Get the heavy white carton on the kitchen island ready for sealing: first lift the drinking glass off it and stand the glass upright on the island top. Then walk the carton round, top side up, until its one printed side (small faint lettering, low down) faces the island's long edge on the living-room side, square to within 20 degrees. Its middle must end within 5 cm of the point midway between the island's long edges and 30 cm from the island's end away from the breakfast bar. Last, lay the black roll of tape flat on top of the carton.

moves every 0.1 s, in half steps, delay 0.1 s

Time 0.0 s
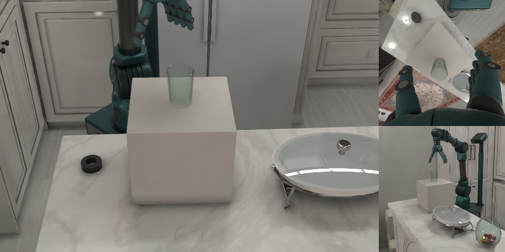C537 R490633525500600500566500575126t500424645i535574647m512574647r488574647l465574647

hold
R505504497496504499500t500503500i500496500m500496500r500496500l500496500
R510508490493512496500t500507500i500493500m500493500r500493500l500493500
R518514486489520493500t500510500i500490500m500490500r500490500l500490500
R523520481485526493500t500510499i500490499m500490499r500490499l500490499
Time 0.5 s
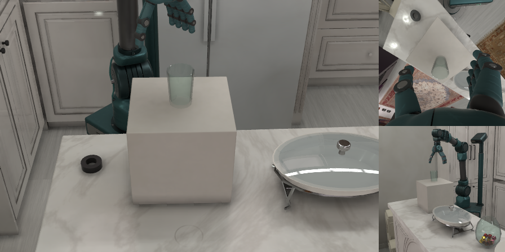C537 R491635524502600496570501571121t500429645i535568647m512568647r488568647l465568647

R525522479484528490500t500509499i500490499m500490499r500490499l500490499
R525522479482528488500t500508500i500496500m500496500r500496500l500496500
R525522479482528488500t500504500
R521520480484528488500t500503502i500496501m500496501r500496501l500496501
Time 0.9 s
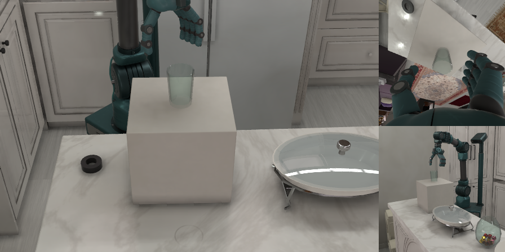C537 R497639519507598484584503555102t500438645i535558647m512558647r488558647l465558647

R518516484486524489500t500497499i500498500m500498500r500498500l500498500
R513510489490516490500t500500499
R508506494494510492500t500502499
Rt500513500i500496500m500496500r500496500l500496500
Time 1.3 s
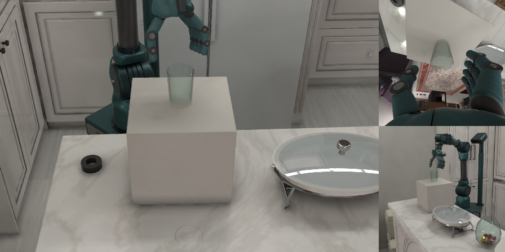C537 R500642516511596474591500541100t500438645i535556647m512556647r488556647l465556647

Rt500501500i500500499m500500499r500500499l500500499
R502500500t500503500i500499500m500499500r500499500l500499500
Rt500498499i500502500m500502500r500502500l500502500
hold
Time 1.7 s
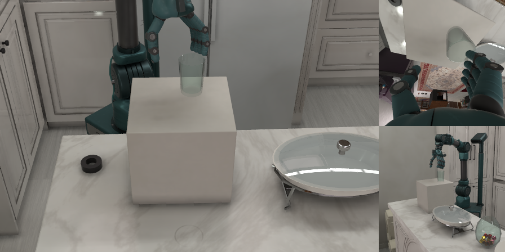C537 R500643516512596473592500540094t500443645i535555646m512555646r488555646l465555646

hold
hold
R496500472496502499500t500499500
R493498443490506498500
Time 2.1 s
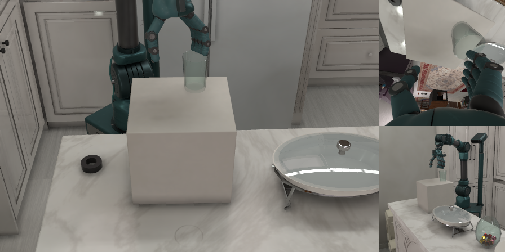C537 R500642515512595473592500540096t500442644i535556647m512556647r488556647l465556647

R490496418485508494500
R487494405481510494500
R486500398481512494500
R489506403481510494500
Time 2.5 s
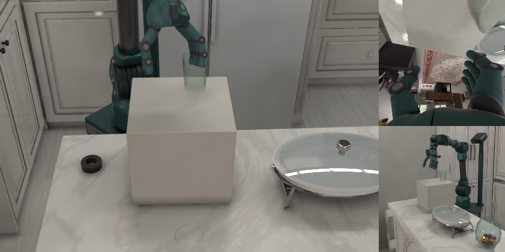C537 R498642497513591462594500534097t500441644i535556647m512556647r488556647l465556647

R493512423485508494500
R497516450489506495500
R500510475
R500504492
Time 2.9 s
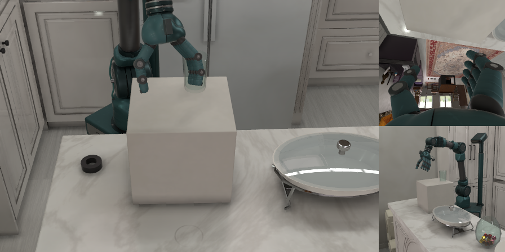C537 R497644482514587453596499528097t500441644i535556647m512556647r488556647l465556647

hold
hold
R498516491
R496532483500502500500t500502500i500498500m500498500r500498500l500498500
R497542477t500506500i500495500m500495500r500495500l500495500
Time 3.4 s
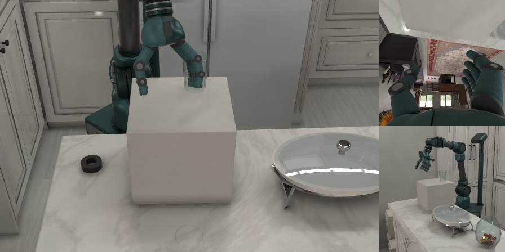C537 R497645481514587452596500528097t500441644i535556647m512556647r488556647l465556647

R500544475500502500500t500509500i500491500m500491500r500491500l500491500
R501544476t500511500i500489500m500489500r500489500l500489500
R503542476t500509500i500489500m500489500r500489500l500489500
R504536481t500507500i500489500m500489500r500489500l500489500
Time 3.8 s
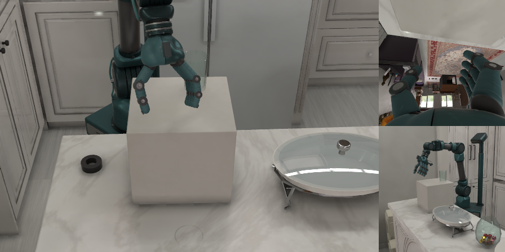C537 R496655476514587452596500527083t500447644i535549647m512549647r488549647l465549647

R504528484t500506500i500488500m500488500r500488500l500488500
R502514492t500507500i500488500m500488500r500488500l500488500
Rt500508500i500488500m500488500r500488500l500488500
R500500500t500509500i500488500m500488500r500488500l500488500
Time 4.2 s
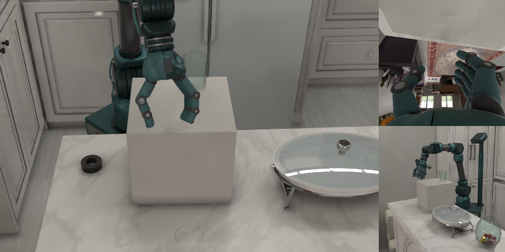C537 R497661473514587452596500527064t500454644i535535647m512535647r488535647l465535647

Rt500510500i500495500m500495500r500495500l500495500
Rt500512500i500495500m500495500r500495500l500495500
Rt500512500i500497500m500497500r500497500l500497500
Rt500512500
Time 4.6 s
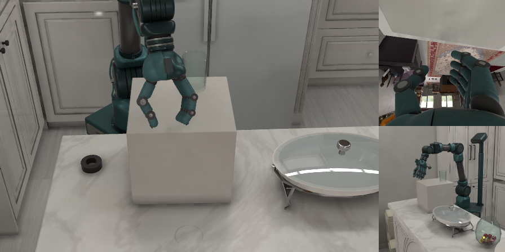C537 R497661473514587452596500527045t500463645i535526647m512526647r488526647l465526647

Rt500503500i500498500m500498500r500498500l500498500
Rt500501500
R500496500t500503500
R500480500t500503499
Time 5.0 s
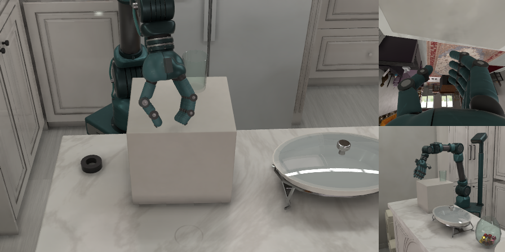C537 R497661473514587452596500527034t500470645i535523647m512523647r488523647l465523647

R500464500t500508498i500497499m500497499r500497499l500497499
R500456500t500503500i500501500m500501500r500501500l500501500
R500458500t500503500i500499500m500499500r500499500l500499500
R500474500t500500501i500501500m500501500r500501500l500501500
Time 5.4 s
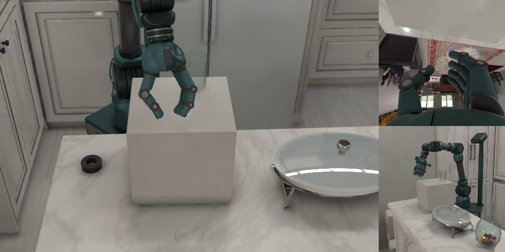C537 R497654473514587452596500527029t500475644i535522646m512522646r488522646l465522646

R500490500i500501500m500501500r500501500l500501500
hold
hold
R506494520503498503500t500498500i500502500m500502500r500502500l500502500
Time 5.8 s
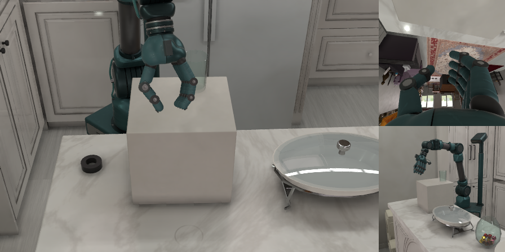C537 R497651473514587452596500527030t500474645i535523646m512523646r488523646l465523646

R511486542509494504500t500495499i500505500m500505500r500505500l500505500
R518476564513490505500t500492499i500509500m500509500r500509500l500509500
R521474577517488506500t500489500i500511500m500511500r500511500l500511500
R521472587521488509500t500487500i500512500m500512500r500512500l500512500
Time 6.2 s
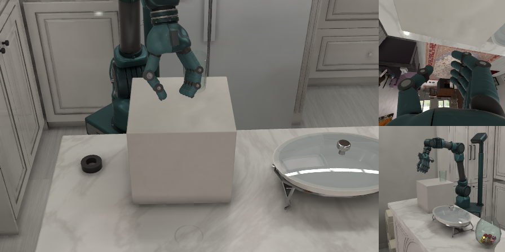C537 R500647483513590459595501532040t500470644i535529646m512529646r488529646l465529646

R522474591521488509500t500487500i500512500m500512500r500512500l500512500
R522472591521486507500t500486500i500512500m500512500r500512500l500512500
R522474593521486507500t500486500i500512500m500512500r500512500l500512500
R522480593521486509500t500486500i500512500m500512500r500512500l500512500
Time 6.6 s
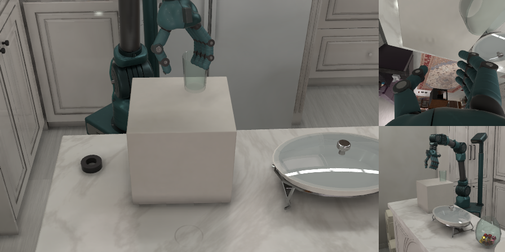C537 R504642502511596474591501541067t500457644i535543647m512543647r488543647l465543647

R524484594521486509500t500486500i500512500m500512500r500512500l500512500
R523496587521486509500t500489500
R523506579517486508500
R519514560513490507500
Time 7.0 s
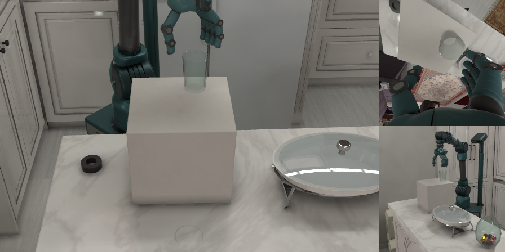C537 R509639522507599488586500551093t500444645i535555647m512555647r488555647l465555647

R513518540511494507500
R508512520
hold
hold
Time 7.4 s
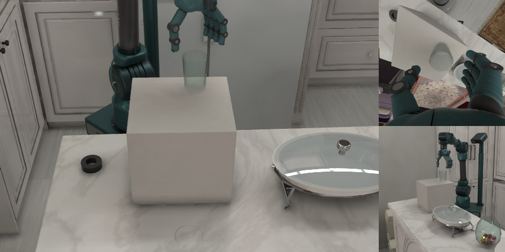C537 R511642530503600494584500554096t500442645i535556647m512556647r488556647l465556647

hold
R498516502495500495500
R497534503490500491500t500503500i500498500m500498500r500498500l500498500
R497544503487500493500t500507500i500495500m500495500r500495500l500495500
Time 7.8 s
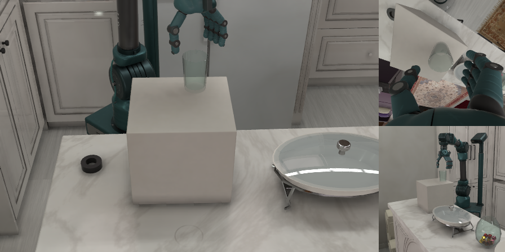C537 R511644530506599492584500554096t500442645i535556647m512556647r488556647l465556647

R498550500489500493500t500510500i500492500m500492500r500492500l500492500
R500550498t500511500i500490500m500490500r500490500l500490500
R503548497i500489500m500489500r500489500l500489500
R505540495i500488500m500488500r500488500l500488500
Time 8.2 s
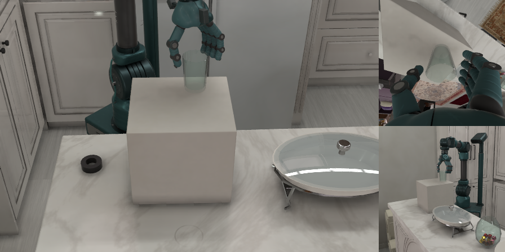C537 R511655530509599486584500554079t500450645i535547647m512547647r488547647l465547647

R503530495t500505500i500488500m500488500r500488500l500488500
R503518497t500506500i500488500m500488500r500488500l500488500
Rt500508500i500488500m500488500r500488500l500488500
Rt500509500i500488500m500488500r500488500l500488500
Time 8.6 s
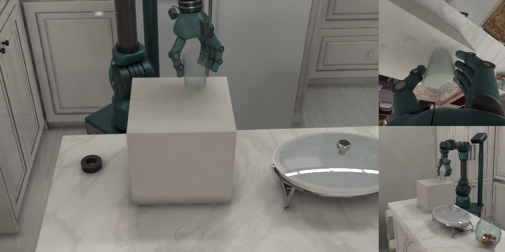C537 R512660529509599486584500554060t500455645i535534647m512534647r488534647l465534647

Rt500510500i500495500m500495500r500499500l500495500
Rt500499500i500495500m500501500r500502500l500495500
Rt500503499i500500499m500498499r500498499l500500499
Rt500507499i500498500m500494499r500493499l500498500
Rt500513498i500497499m500492498r500491498l500497499
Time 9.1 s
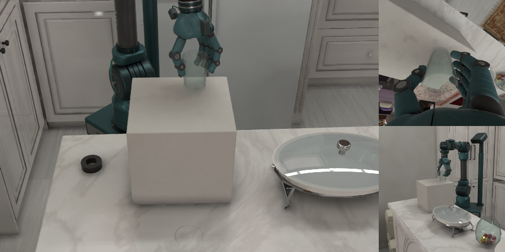C537 R512660529509599486584500554054t500458645i535525646m512530647r488530647l465525646

Rt500513498
R500496500t500514498i500497499m500492498r500492498l500497499
R500480500i500497499r500491498l500497499
R500462500i500498500m500491499l500498500
R500454500
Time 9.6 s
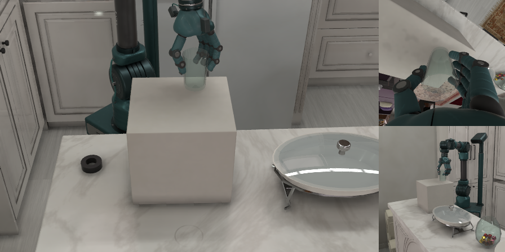C537 R512658529509599486584500554052t500459644i535521645m512530647r488530647l465521645

R500454500
R500470500
hold
hold
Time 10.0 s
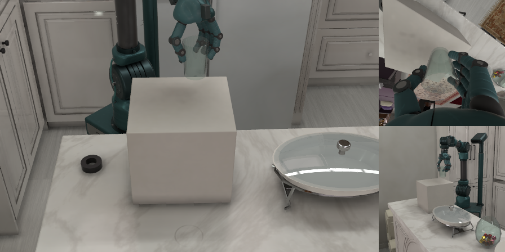C537 R512650529509599486584500554052t500459644i535521646m512530647r488530647l465521646

R521498505500496500500
R549498509500490500500
R577500512500486498500
R595504516500486498500
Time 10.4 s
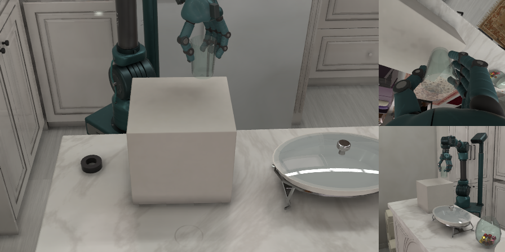C537 R519650530510599486582500558052t500459644i535521646m512530647r488530647l465521646

R604514520500484498500
R604524522500484498500
R601538523500484498500
R596552522500484498500
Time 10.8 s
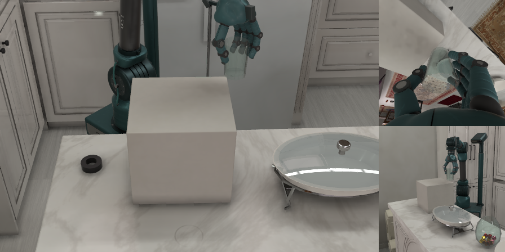C537 R540654534512599488575499567052t500459644i535521646m512530647r488530647l465521646

R585568522500484500500
R575578521500484500500
R565584519500486498500
R558592517500486498500
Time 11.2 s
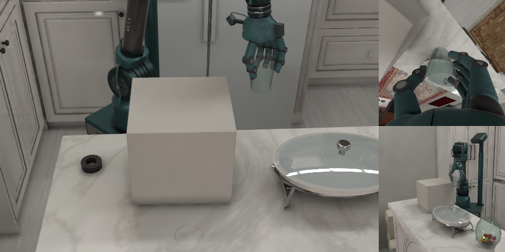C537 R558669539513599490566499575052t500459644i535521646m512530647r488530647l465521646

R548598515500486500500
R542600514500486500500
R537604510500488500500
R528604511498488500500
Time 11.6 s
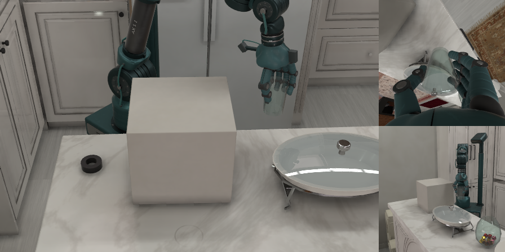C537 R569690542514599491558499581052t500459644i535521646m512530647r488530647l465521646

R519598506498488500500
R513588505498490500500
R507570504500494500500
R502548502500496498500
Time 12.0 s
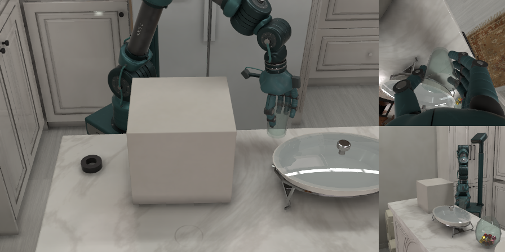C537 R573711544514599491552500586052t500459644i535521646m512530647r488530647l465521646

R500534500
R500528500
R500522500m500490498
R500516500
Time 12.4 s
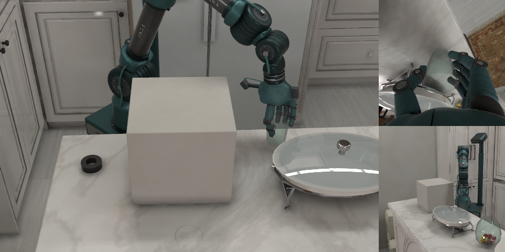C537 R573718544515598491551500586052t500459644i535521646m512530647r488530647l465521646

R500510500
hold
hold
Rt500510499m500493498r500493499
R500498500t500503500m500497500r500497500
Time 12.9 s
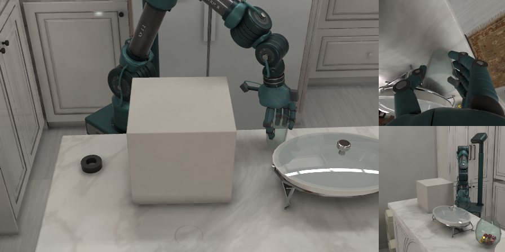C537 R573720544515598492551500586052t500459644i535521646m512530647r488530647l465521646

Rt500499500m500501500r500501500
Ri500501500l500501500
Rt500499500i500502500m500501500r500501500l500502500
Rt500499500m500501500
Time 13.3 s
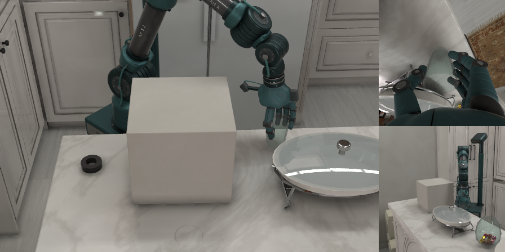C537 R573720544515598492551500586056t500458644i535521646m512532647r488532647l465521646

Rt500497500i500504500m500503500r500503500l500504500
Rt500493500i500509501m500508500r500508500l500509501
Rt500488500i500516501m500512500r500511500l500516501
Rt500488500i500522501m500513500r500512500l500522501
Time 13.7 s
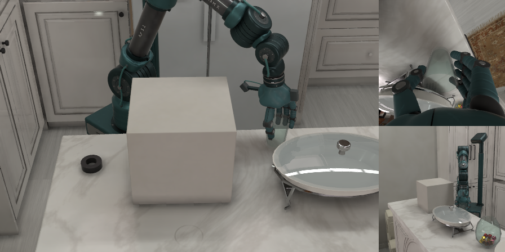C537 R573720544515598491551500586063t500455644i535527646m512536648r488537647l465527646

Rt500488500i500521500m500513499r500512499l500521500
Rr500509499
Rt500496499
Rt500499500
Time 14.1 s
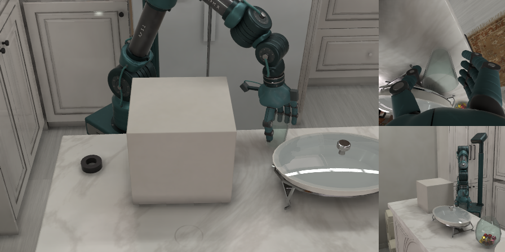C537 R573720544515598491551500586088t500443645i535549647m512550647r488549647l465549647

R498492500t500501500
R496472501t500502500i500501500l500501500
R493450505t500503500
R488432508t500503500
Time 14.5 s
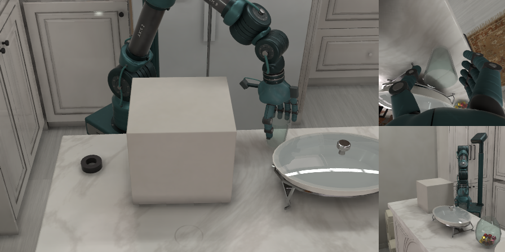C537 R572716544515598491551500586088t500444644i535550647m512551647r488551646l465550647

R484428515502504502500t500505500i500498500m500497500r500497500l500498500
R477434528505510505500m500499500r500498500
R465446543506514508500t500501500i500499500l500499500
R452456559508516508500t500501500r500499500
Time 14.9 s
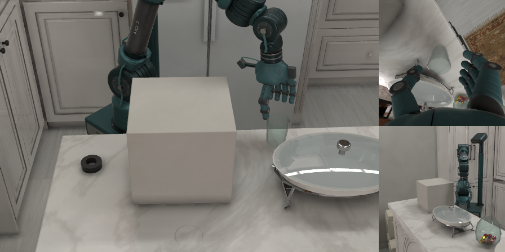C537 R568701548513599493555499584083t500448644i535549647m512549647r488549646l465549647

R444466567508516508500t500505500i500498500m500497500r500497500l500498500
R435470567508514510500t500501500i500499500m500499500r500499500l500499500
R427474557506512512500t500502500r500499500
R425476542506508510500r500501500
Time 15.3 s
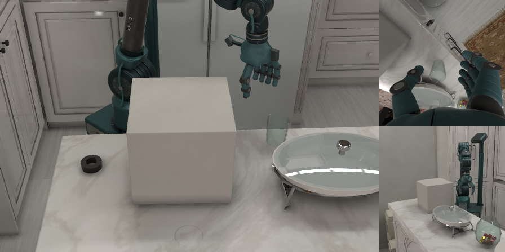C537 R555694562506600497564499577080t500449644i535548646m512548647r488547646l465548646

R433478526506506508500
R446482510505504507500
R465490502
R484496498
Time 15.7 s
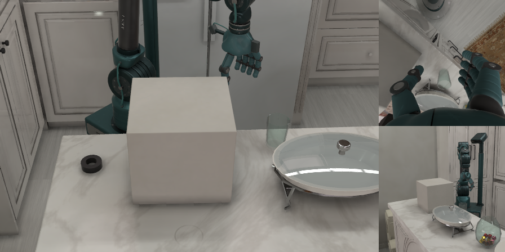C537 R542690567501600500567500574080t500449644i535548646m512548647r488548646l465548646

hold
hold
hold
R476492490
R447482482500502500500
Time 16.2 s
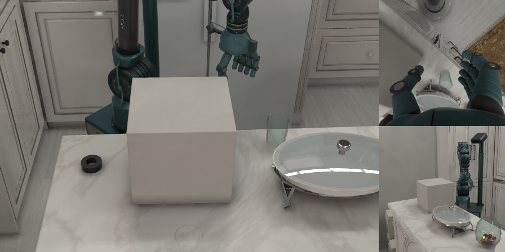C537 R540690567500600500567500575080t500450644i535548646m512548647r488548646l465548646

R428476475
R429478471
R444482467
R468490462500502502500
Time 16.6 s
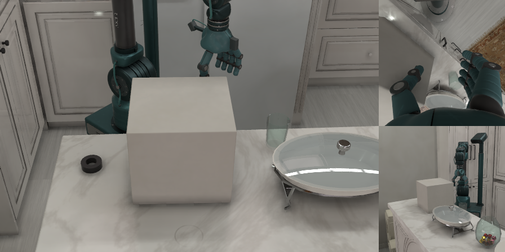C537 R526685561501600500567499574080t500450644i535548646m512548647r488548646l465548646

R490496453500504502500
R509500445500506502500
R518500439500510502500
R520502433500512500500t500496500
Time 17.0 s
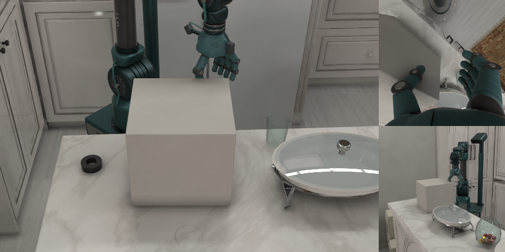C537 R525684551500600500570500571076t500454645i535548646m512548647r488548646l465548646

R514502448500510498500
R510504467502506498500t500493499
R505504497t500492499
R504502519t500492499
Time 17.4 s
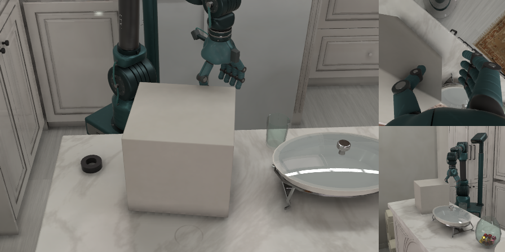C537 R527684543499600499575501566077t500453645i535548646m512548647r488548646l465548646

R501502521t500495499
Rt500499500
Rt500501500
hold
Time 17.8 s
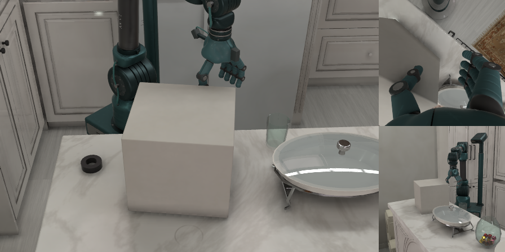C537 R528684545500600500575500566082t500448644i535548646m512548647r488548646l465548646

R496498501
R473498512500502500500t500501500
R448498521500504500500
R432498519500504500500
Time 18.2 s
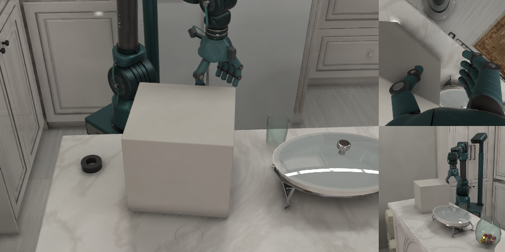C537 R524684547500600500575500566081t500449644i535548646m512548647r488548646l465548646

R432500509
R452502487
R473502467
R476502453500496502500
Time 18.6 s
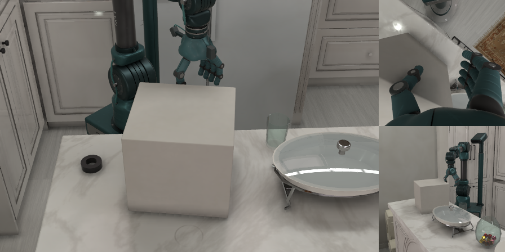C537 R512684547500600500576499565081t500449644i535548646m512548647r488548646l465548646

R469500448500488502500
R462500440500484500500
R459502435500480500500
R460502431502480500500t500497500
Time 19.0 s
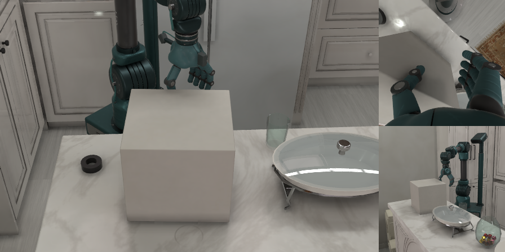C537 R504684536500600499571500570077t500452644i535548646m512548647r488548646l465548646

R465502430502480500500t500496500
R465502430502478500500t500495500
R467502431502478500500
R471502430502480500500t500494499
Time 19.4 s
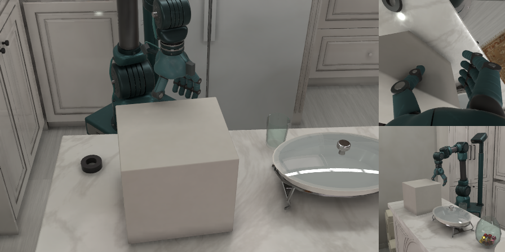C537 R496684523500600499562501579078t500452645i535548646m512548647r488548646l465548646

R477502437502480500500
R486502464502486500500t500494499
R495502495
R509498516502500500500
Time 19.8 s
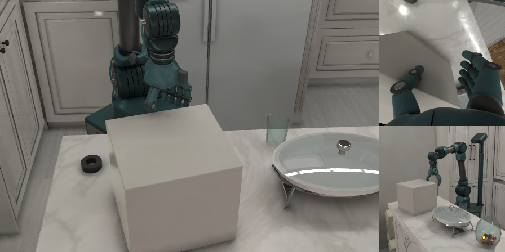C537 R491684514500600499554500584080t500450644i535548646m512548647r488548646l465548646

R524492530500506500500t500498500
R549484536498518500500t500501500
R576476536498526498500t500503500
R595472532498530498500
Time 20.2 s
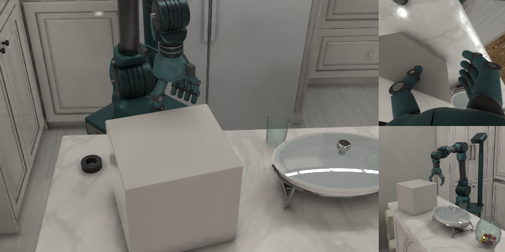C537 R499681520500600499562501579082t500447644i535548646m512548647r488548646l465548646

R602474528497532495500
R608476521497534495500
R608478511499532494500
R609482498499532494500
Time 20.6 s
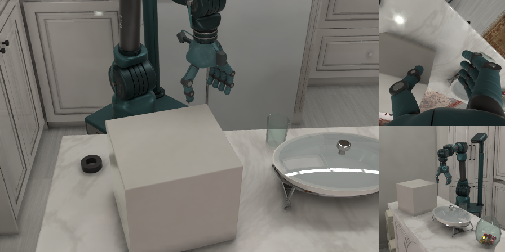C537 R521676525502600496579501562081t500449644i535548646m512548647r488548646l465548646

R602488486497530493500
R582496476499526494500
R558502472499520496500
R529504480499510496500
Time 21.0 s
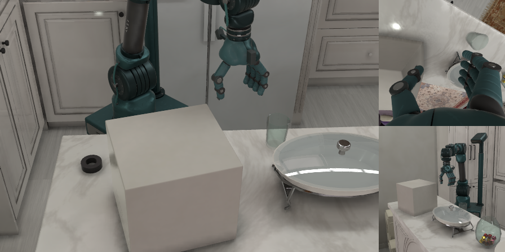C537 R541674522505600495590498544080t500449644i535548646m512548647r488548646l465548646

R510502494
hold
R500500500500500500500
hold
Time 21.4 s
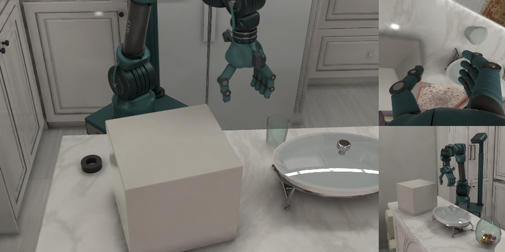C537 R543674520506600494591497541080t500449644i535548646m512548647r488548646l465548646

hold
R497518477503506503500
R494536454507514506500
R495546443508516508500
R492540447507514506500
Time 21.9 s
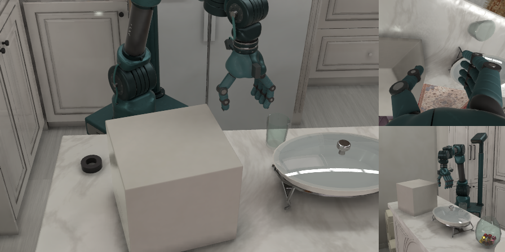C537 R542679514503600497593499535080t500449644i535548646m512548647r488548646l465548646

R481528459505510503500
R465512475
R455502500500494500500
R448500519500484502500
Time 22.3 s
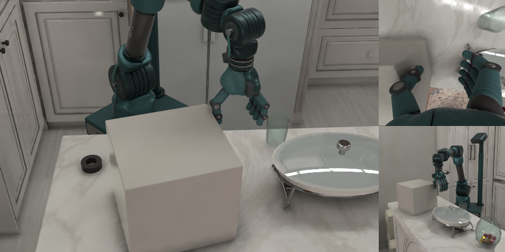C537 R537684507500600500595499531079t500451644i535548646m512548647r488548646l465548646

R438500529500480500500
R432502529500478498500t500496500
R428502529500478498500t500494500
R428502527500478498500t500493500
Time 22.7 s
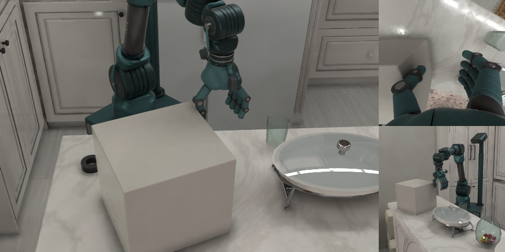C537 R525684513499600500589501545076t500454645i535548646m512548647r488548646l465548646

R427502524500476498500
R426502520502476498500t500492499
R424502517502478498500t500492499
R423502513502478498500t500492499
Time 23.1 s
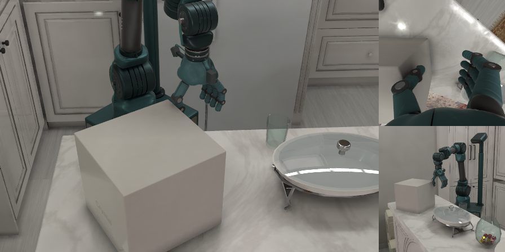C537 R510684518499600500580501560078t500452645i535548646m512548647r488548646l465548646

R422500509500478498500t500492499
R423500505500478498500t500492499
R423502503502476498500
R426502501502478500500
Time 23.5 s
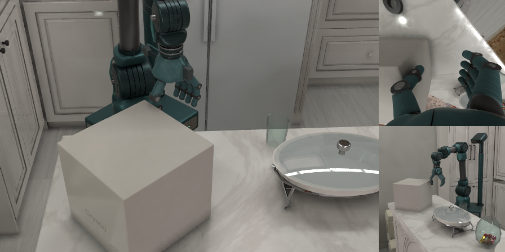C537 R494684520500600499569501573080t500450645i535548646m512548647r488548646l465548646

R439502498502482500500
R457500500502486498500
R483498511t500494498
R508494520500500498500
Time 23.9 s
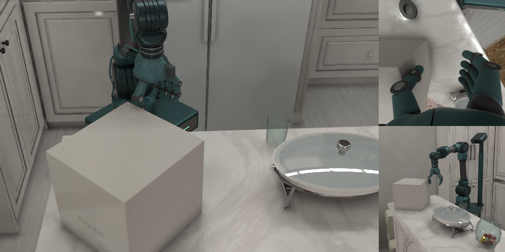C537 R484684521500600499559501581081t500449645i535548646m512548647r488548646l465548646

R521472523497506497500t500498499
R523448516493512496500t500503500
R517432498491520496500t500505501
R509426478489526495500
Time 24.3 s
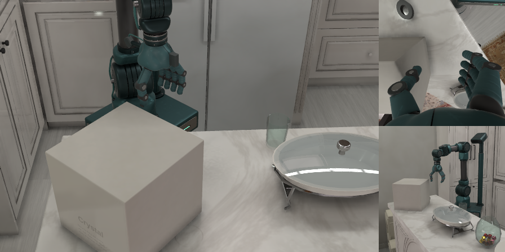C537 R488676524501600496564503577084t500446643i535548646m512548647r488548646l465548646

R496432456489532493500
R483440441489536493500
R473452430491536494500
R467460421491538494500
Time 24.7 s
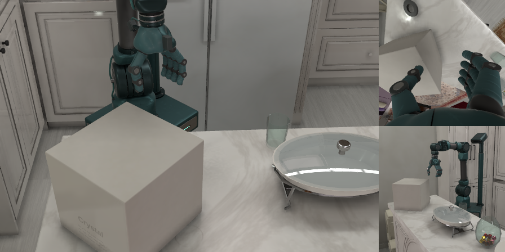C537 R486662514504599487581505559081t500449644i535548646m512548647r488548646l465548646

R462468413491538494500
R457472408491538494500
R454478403491536496500
R453482403491534496500
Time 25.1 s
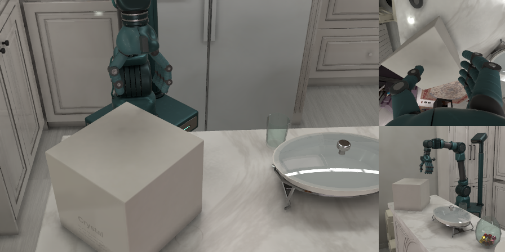C537 R477655495504598480594503534080t500450644i535548646m512548647r488548646l465548646

R451488401493534494500
R451492401493534494500
R451498401493532494500
R451500401493532494500
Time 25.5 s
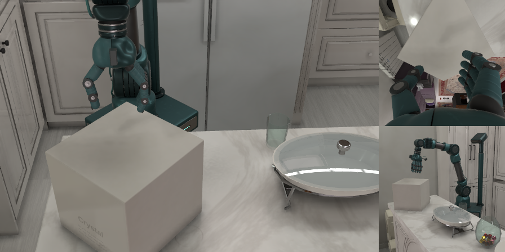C537 R467652474502597475600500509080t500450644i535548646m512548647r488548646l465548646

R451506401493532494500
R453510401493532494500
R453516401493530494500
R453524403493530494500
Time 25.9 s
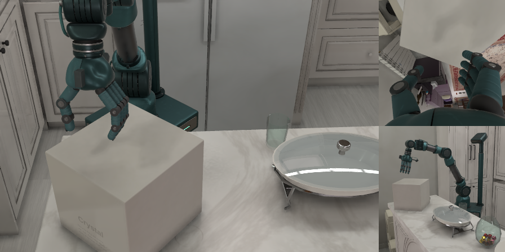C537 R457654452500596471599496485080t500450644i535548646m512548647r488548646l465548646

R456530406494530492500
R462536415494530492500
R470536434495524495500
R484528455495516495500
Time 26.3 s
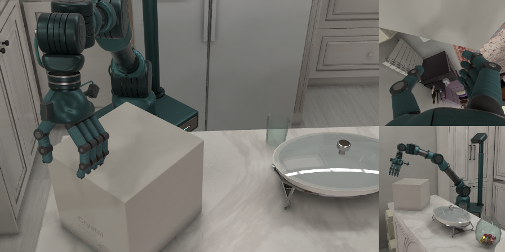C537 R448661433498595468593490464080t500450644i535548646m512548647r488548646l465548646

R491516475497510497500
R495506493
hold
hold
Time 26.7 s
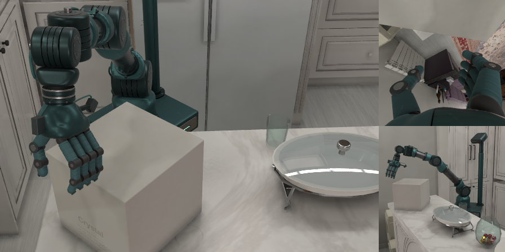C537 R446664428498594466590488459080t500450644i535548646m512548647r488548646l465548646

R494516482498506498500
R489538467497514495500
R495566468497518493500
R508578481500520492500
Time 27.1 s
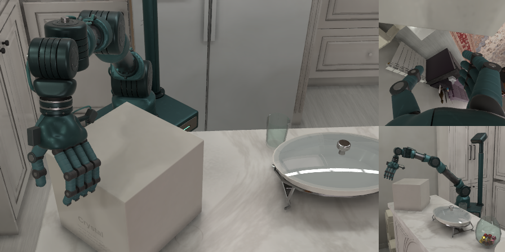C537 R445669424498594465587485453080t500450644i535548646m512548647r488548646l465548646

R519570496499518494500
R524552510501512494500
R528526521
R533510526500498498500
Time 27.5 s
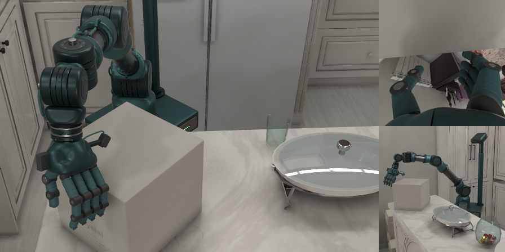C537 R449683424498594466581481444080t500450644i535548646m512548647r488548646l465548646

R546500523500490502500
R558498515499480504500
R566496515499474504500
R570496518501472506500i500498500
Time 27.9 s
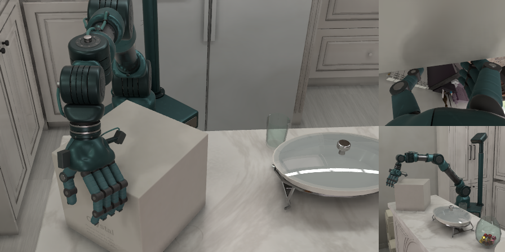C537 R459683427500594466584482450080t500450644i535549646m512548647r488548646l465548646

R571496522501472506500
R568496524499472506500
R567498528499470506500
R567498532499470506500
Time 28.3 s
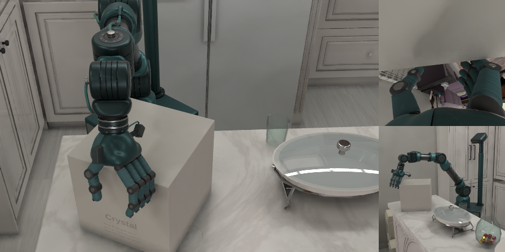C537 R473682431502594466592485464080t500449644i535548646m512548647r488548646l465548646

R566498534499470506500
R564498535499470506500
R562498541499470506500
R560498543499472506500
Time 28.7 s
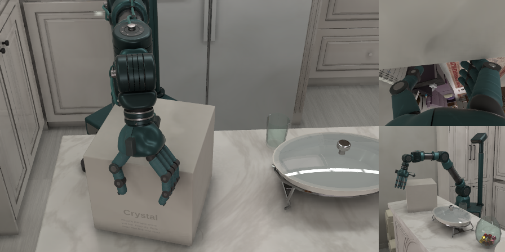C537 R486682438505594467598488482080t500449644i535548646m512548647r488548646l465548646

R557496546499472506500i500499501
R551498545497472505500
R538498533497478505500
R523500516499484504500i500498500
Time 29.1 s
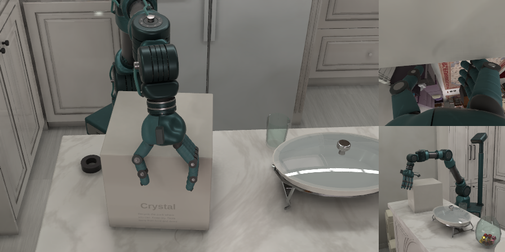C537 R498681446508594467600491498080t500449644i535549647m512548647r488548646l465548646

R512500494
R505502479
R501502480
Ri500501500
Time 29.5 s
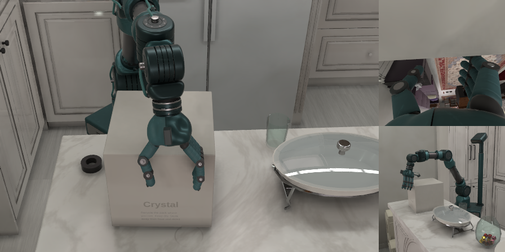C537 R500681444508594467600492503080t500449644i535547647m512548647r488548646l465548646

hold
Ri500501500
R496496499t500499500i500503499m500502500r500502500l500501500
R480488497500502500500t500497500i500504499m500503500r500503500l500503500
R460476497502504500500i500503500
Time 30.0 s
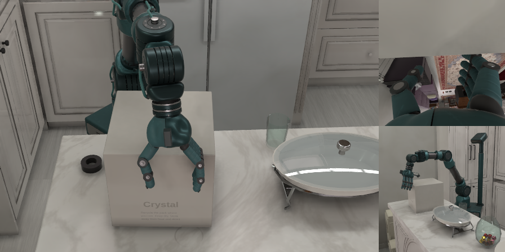C537 R499681444508594467600492503081t500449644i535548647m512548647r488548646l465548646

R437464498505508503500t500498500i500502500
R422454499505510503500
R411454504507510504500
R405456513507508504500
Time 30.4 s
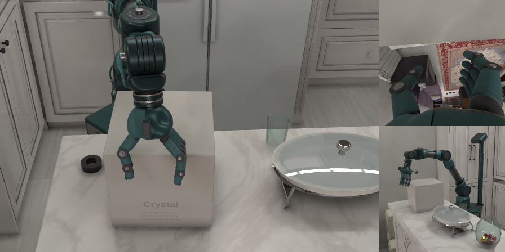C537 R487674443505595469600494498085t500448644i535551647m512551647r488551646l465551647

R403460521509508504500
R405464531509506504500
R407476540509504504500
R408482551510504502500
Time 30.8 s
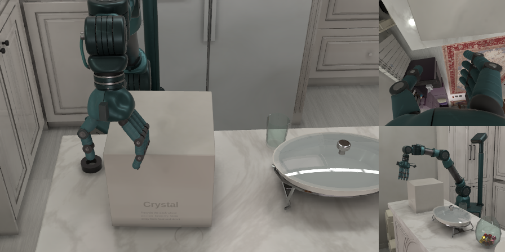C537 R467665448501597475600497493085t500447644i535551646m512551647r488551646l465551647

R414494560512504503500
R418502569512502503500
R429516576512500503500
R438526580512500503500
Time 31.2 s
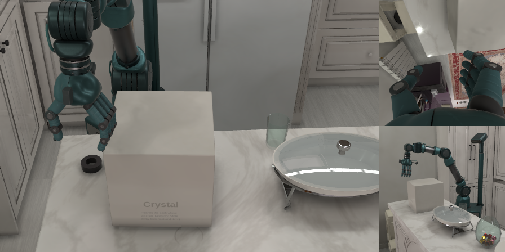C537 R448663460499598482600499490085t500447644i535551646m512551647r488551646l465551647

R450536583512498501500
R459544587510498500500
R470552587508498500500
R480558586508498500500
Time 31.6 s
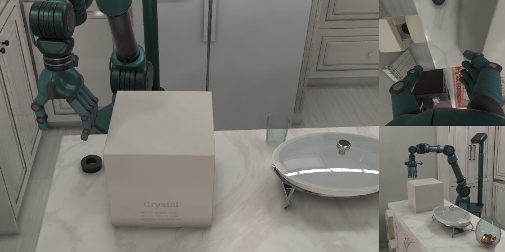C537 R436671479499599490600500491085t500447644i535551646m512551647r488551646l465551647

R487566581508496500500
R494570579508496500500
R503576575508496500500
R509578570506496499500
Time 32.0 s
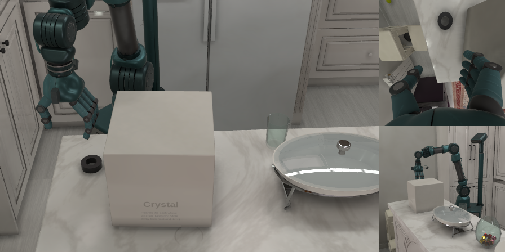C537 R433685497499600495600500494085t500447644i535551646m512551647r488551646l465551647

R514582565504496499500
R517584559504498499500
R518582547
R517576535502498500500
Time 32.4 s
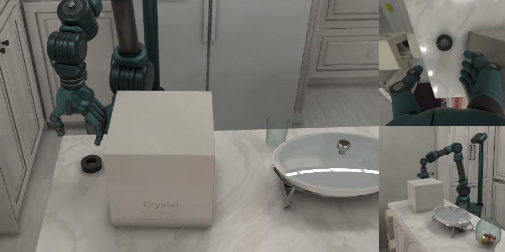C537 R436702511500600499600500496085t500447644i535551646m512551647r488551646l465551647

R514558520
R508540510
R503520503500502500500
hold
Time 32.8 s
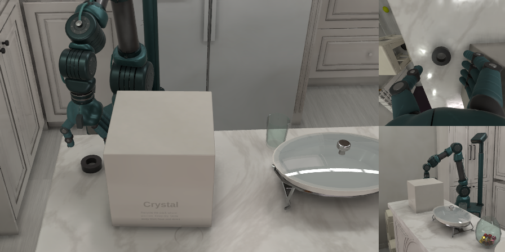C537 R439715516500600500600500497085t500447644i535551646m512551647r488551646l465551647

R500500500
hold
R500502500t500503500i500498500m500498500r500498500l500498500
R498522500t500504500i500495500m500495500r500495500l500495500
R498542498t500505500i500498500m500499500r500498500l500498500
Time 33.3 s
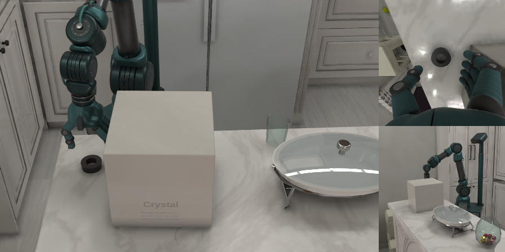C537 R439717516500600500600500497084t500448644i535550646m512550647r488550646l465550646

R499550496t500501500i500499500m500499500r500498500l500499500
R500550498t500503500i500497500m500497500r500496500l500497500
R500544500t500506500i500493500m500493500r500493500l500493500
R500536500t500509500i500490500m500490500r500490500l500490500
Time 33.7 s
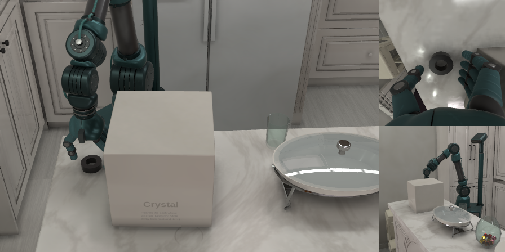C537 R439728516500600500600500496078t500451644i535547646m512547647r488546646l465547646

R498520500t500510500i500489500m500489500r500489500l500489500
Rt500508500i500488500m500488500r500488500l500488500
Rt500508500i500488500m500488500r500488500l500488500
Rt500509500i500488500m500488500r500488500l500488500
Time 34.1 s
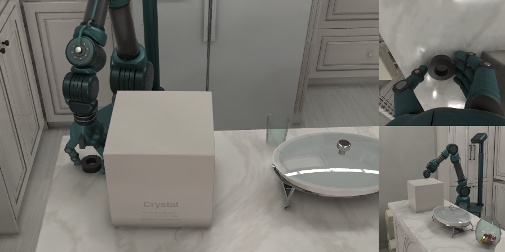C537 R439731516500600500600500496056t500459644i535534647m512534647r488534646l465534647

Rt500501500i500498500m500498500r500501500l500498500
Rt500506499r500500499
Rt500511498i500502499m500499499r500498499l500502499
Rt500514498i500499499m500497499r500495499l500499499
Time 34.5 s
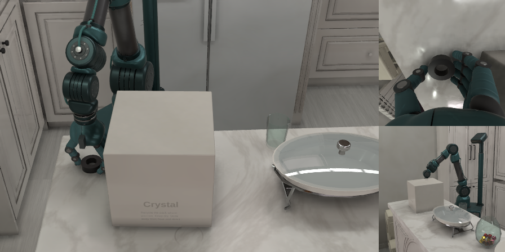C537 R439731516500600500600500496053t500461645i535529647m512532647r488532646l465529647

R500488500t500512498m500495499r500494499
R500472500t500512498i500496500m500491499r500490499l500496500
R502458500
R500452500t500512498m500490498
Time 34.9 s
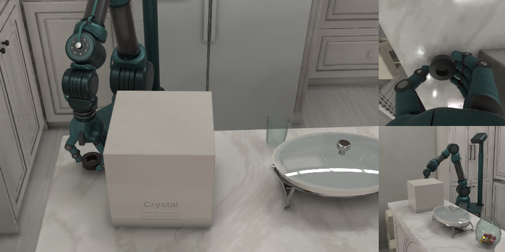C537 R439727516500600500600500497051t500464644i535527646m512533647r488533647l465527646

R500458500r500489498
R500466500
R500480500
hold
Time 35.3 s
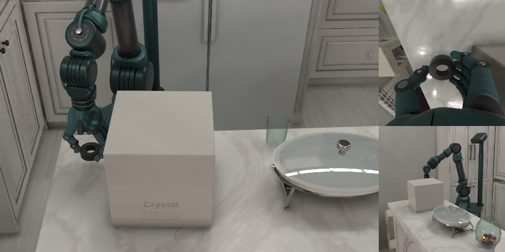C537 R439719516500600500600500497051t500464644i535525646m512532647r488533647l465525646

hold
hold
R497478497
R493452494
R490426491
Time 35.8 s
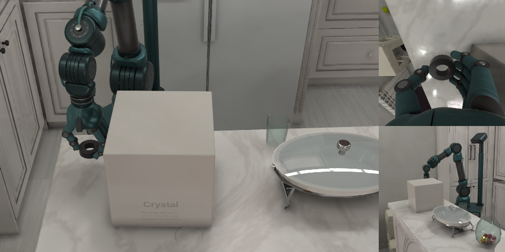C537 R438715515500600500600500496051t500464644i535525646m512532647r488533647l465525646

R488410489
R491398486
R497394485498500500500
R504396484
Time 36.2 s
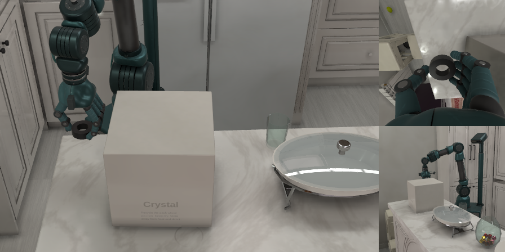C537 R436696513500600499600500497051t500464644i535525646m512532647r488533647l465525646

R514394485496500501500
R528400484496500501500
R543404483494500501500
R562420481494500501500
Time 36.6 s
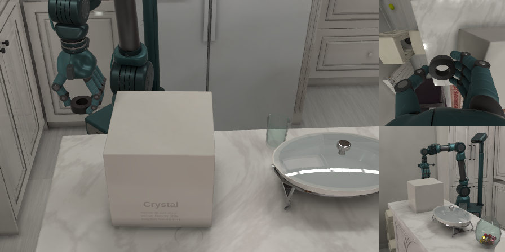C537 R440673509499600496600501496051t500464644i535525646m512532647r488533647l465525646

R578434481494498499500
R592452482494498499500
R598470484497500497500
R604486485
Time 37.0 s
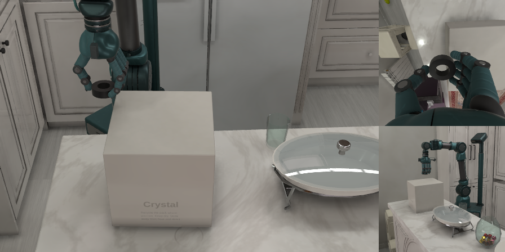C537 R458660506500600491600500497051t500464644i535525646m512532647r488533647l465525646

R604498485
R606514485503502497500
R598526486507504497500
R572536492510506500500
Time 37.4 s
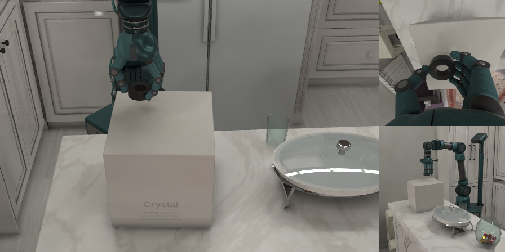C537 R480661502501600493600499496051t500464644i535525646m512532647r488533647l465525646

R545540494512506501500
R521536497508504500500
R507530497504502499500
R500524500
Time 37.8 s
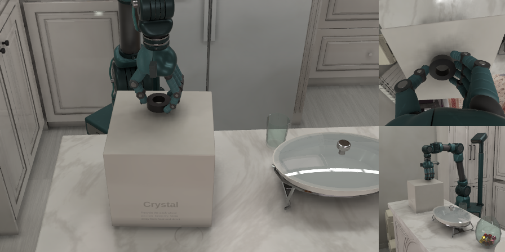C537 R489669502500600500600500492051t500464644i535525646m512532647r488533647l465525646

R498518500
R498510500
hold
hold
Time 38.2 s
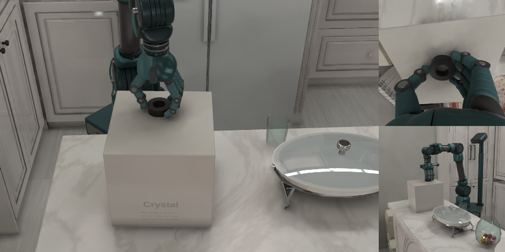C537 R489671502501600500600499492050t500464644i535525646m512532647r488533647l465525646

R500500500
hold
hold
hold
R500500500
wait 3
Rt500511498m500492499r500490498
Rt500505500m500496500r500495500
Rt500499500m500500501r500500501
Ri500501500m500501500r500501500l500501500
hold
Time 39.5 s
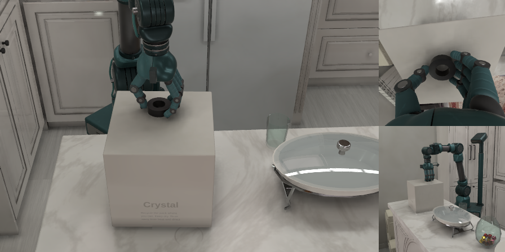C537 R489671502501600500600499492053t500462644i535525646m512533647r488534647l465525646

Rt500499500i500502500m500501499r500501499l500502500
Rt500499500i500503500m500502500r500502500l500503500
Rt500495500i500507500m500506500r500505500l500507500
Rt500490500i500513501m500508500r500508500l500513501
Rt500492500i500514501l500514501
Rt500495500r500504500
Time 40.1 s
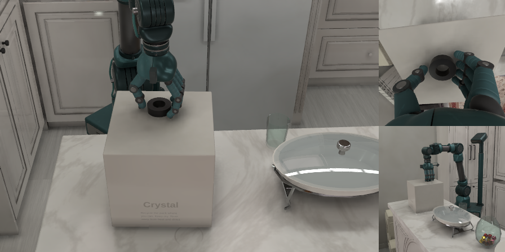C537 R489671502500600500600500492064t500457644i535534646m512540647r488540647l465535647

Rt500499500
hold
R500488500498500500500t500497500i500505500m500504500r500504500l500504500
R500470502494500499500t500498500i500501500m500501500r500501500l500501500
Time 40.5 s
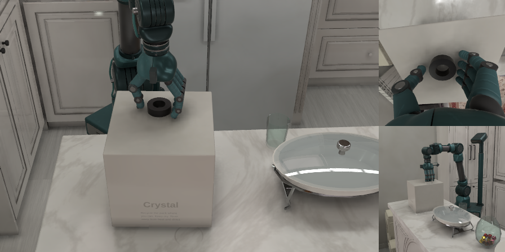C537 R489671502500600500600500492069t500455644i535542647m512542647r488542647l465542647

R497446512488500497500t500497500i500504500m500504500r500504500l500504500
R493424523482500496500t500494500i500506500m500506500r500506500l500506500
R490418533481500496500t500491500i500510500m500509500r500509500l500510500
R489428540482500496500t500489500i500511500m500511500r500511500l500511500
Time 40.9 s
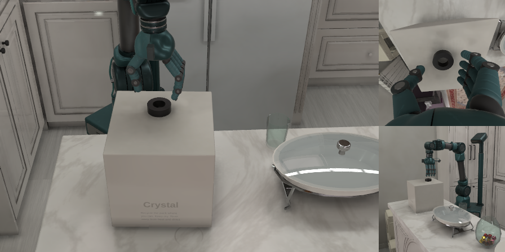C537 R488658505503599490600496492078t500451645i535547647m512547647r488547647l465547647

R490446537484500496500t500490500i500509500m500509500r500509500l500509500
R494462527489500495500
R497480514
hold
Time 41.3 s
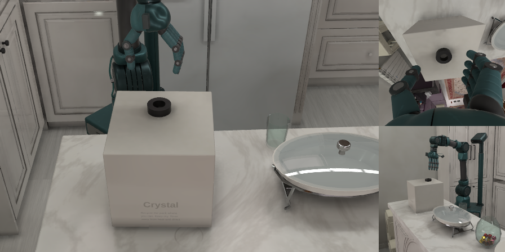C537 R486647511506598480599493493097t500442645i535557647m512557647r488557647l465557647

R500500500500500500500
hold
hold
hold
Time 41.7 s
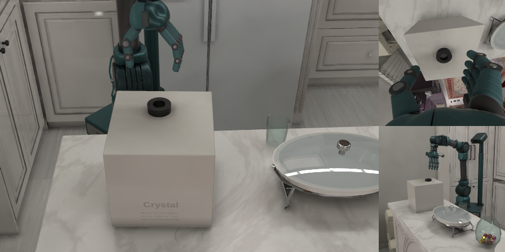C537 R486647511506598480599493493098t500441645i535557647m512557647r488558647l465557647

hold
hold
hold
hold
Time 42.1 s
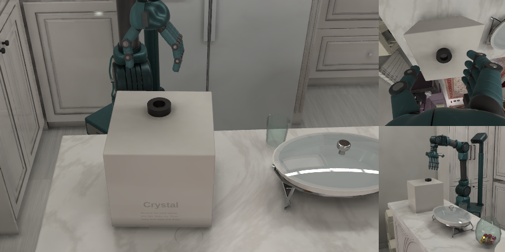C537 R486647511506598480599493493099t500441645i535557647m512557647r488558647l465557647

done
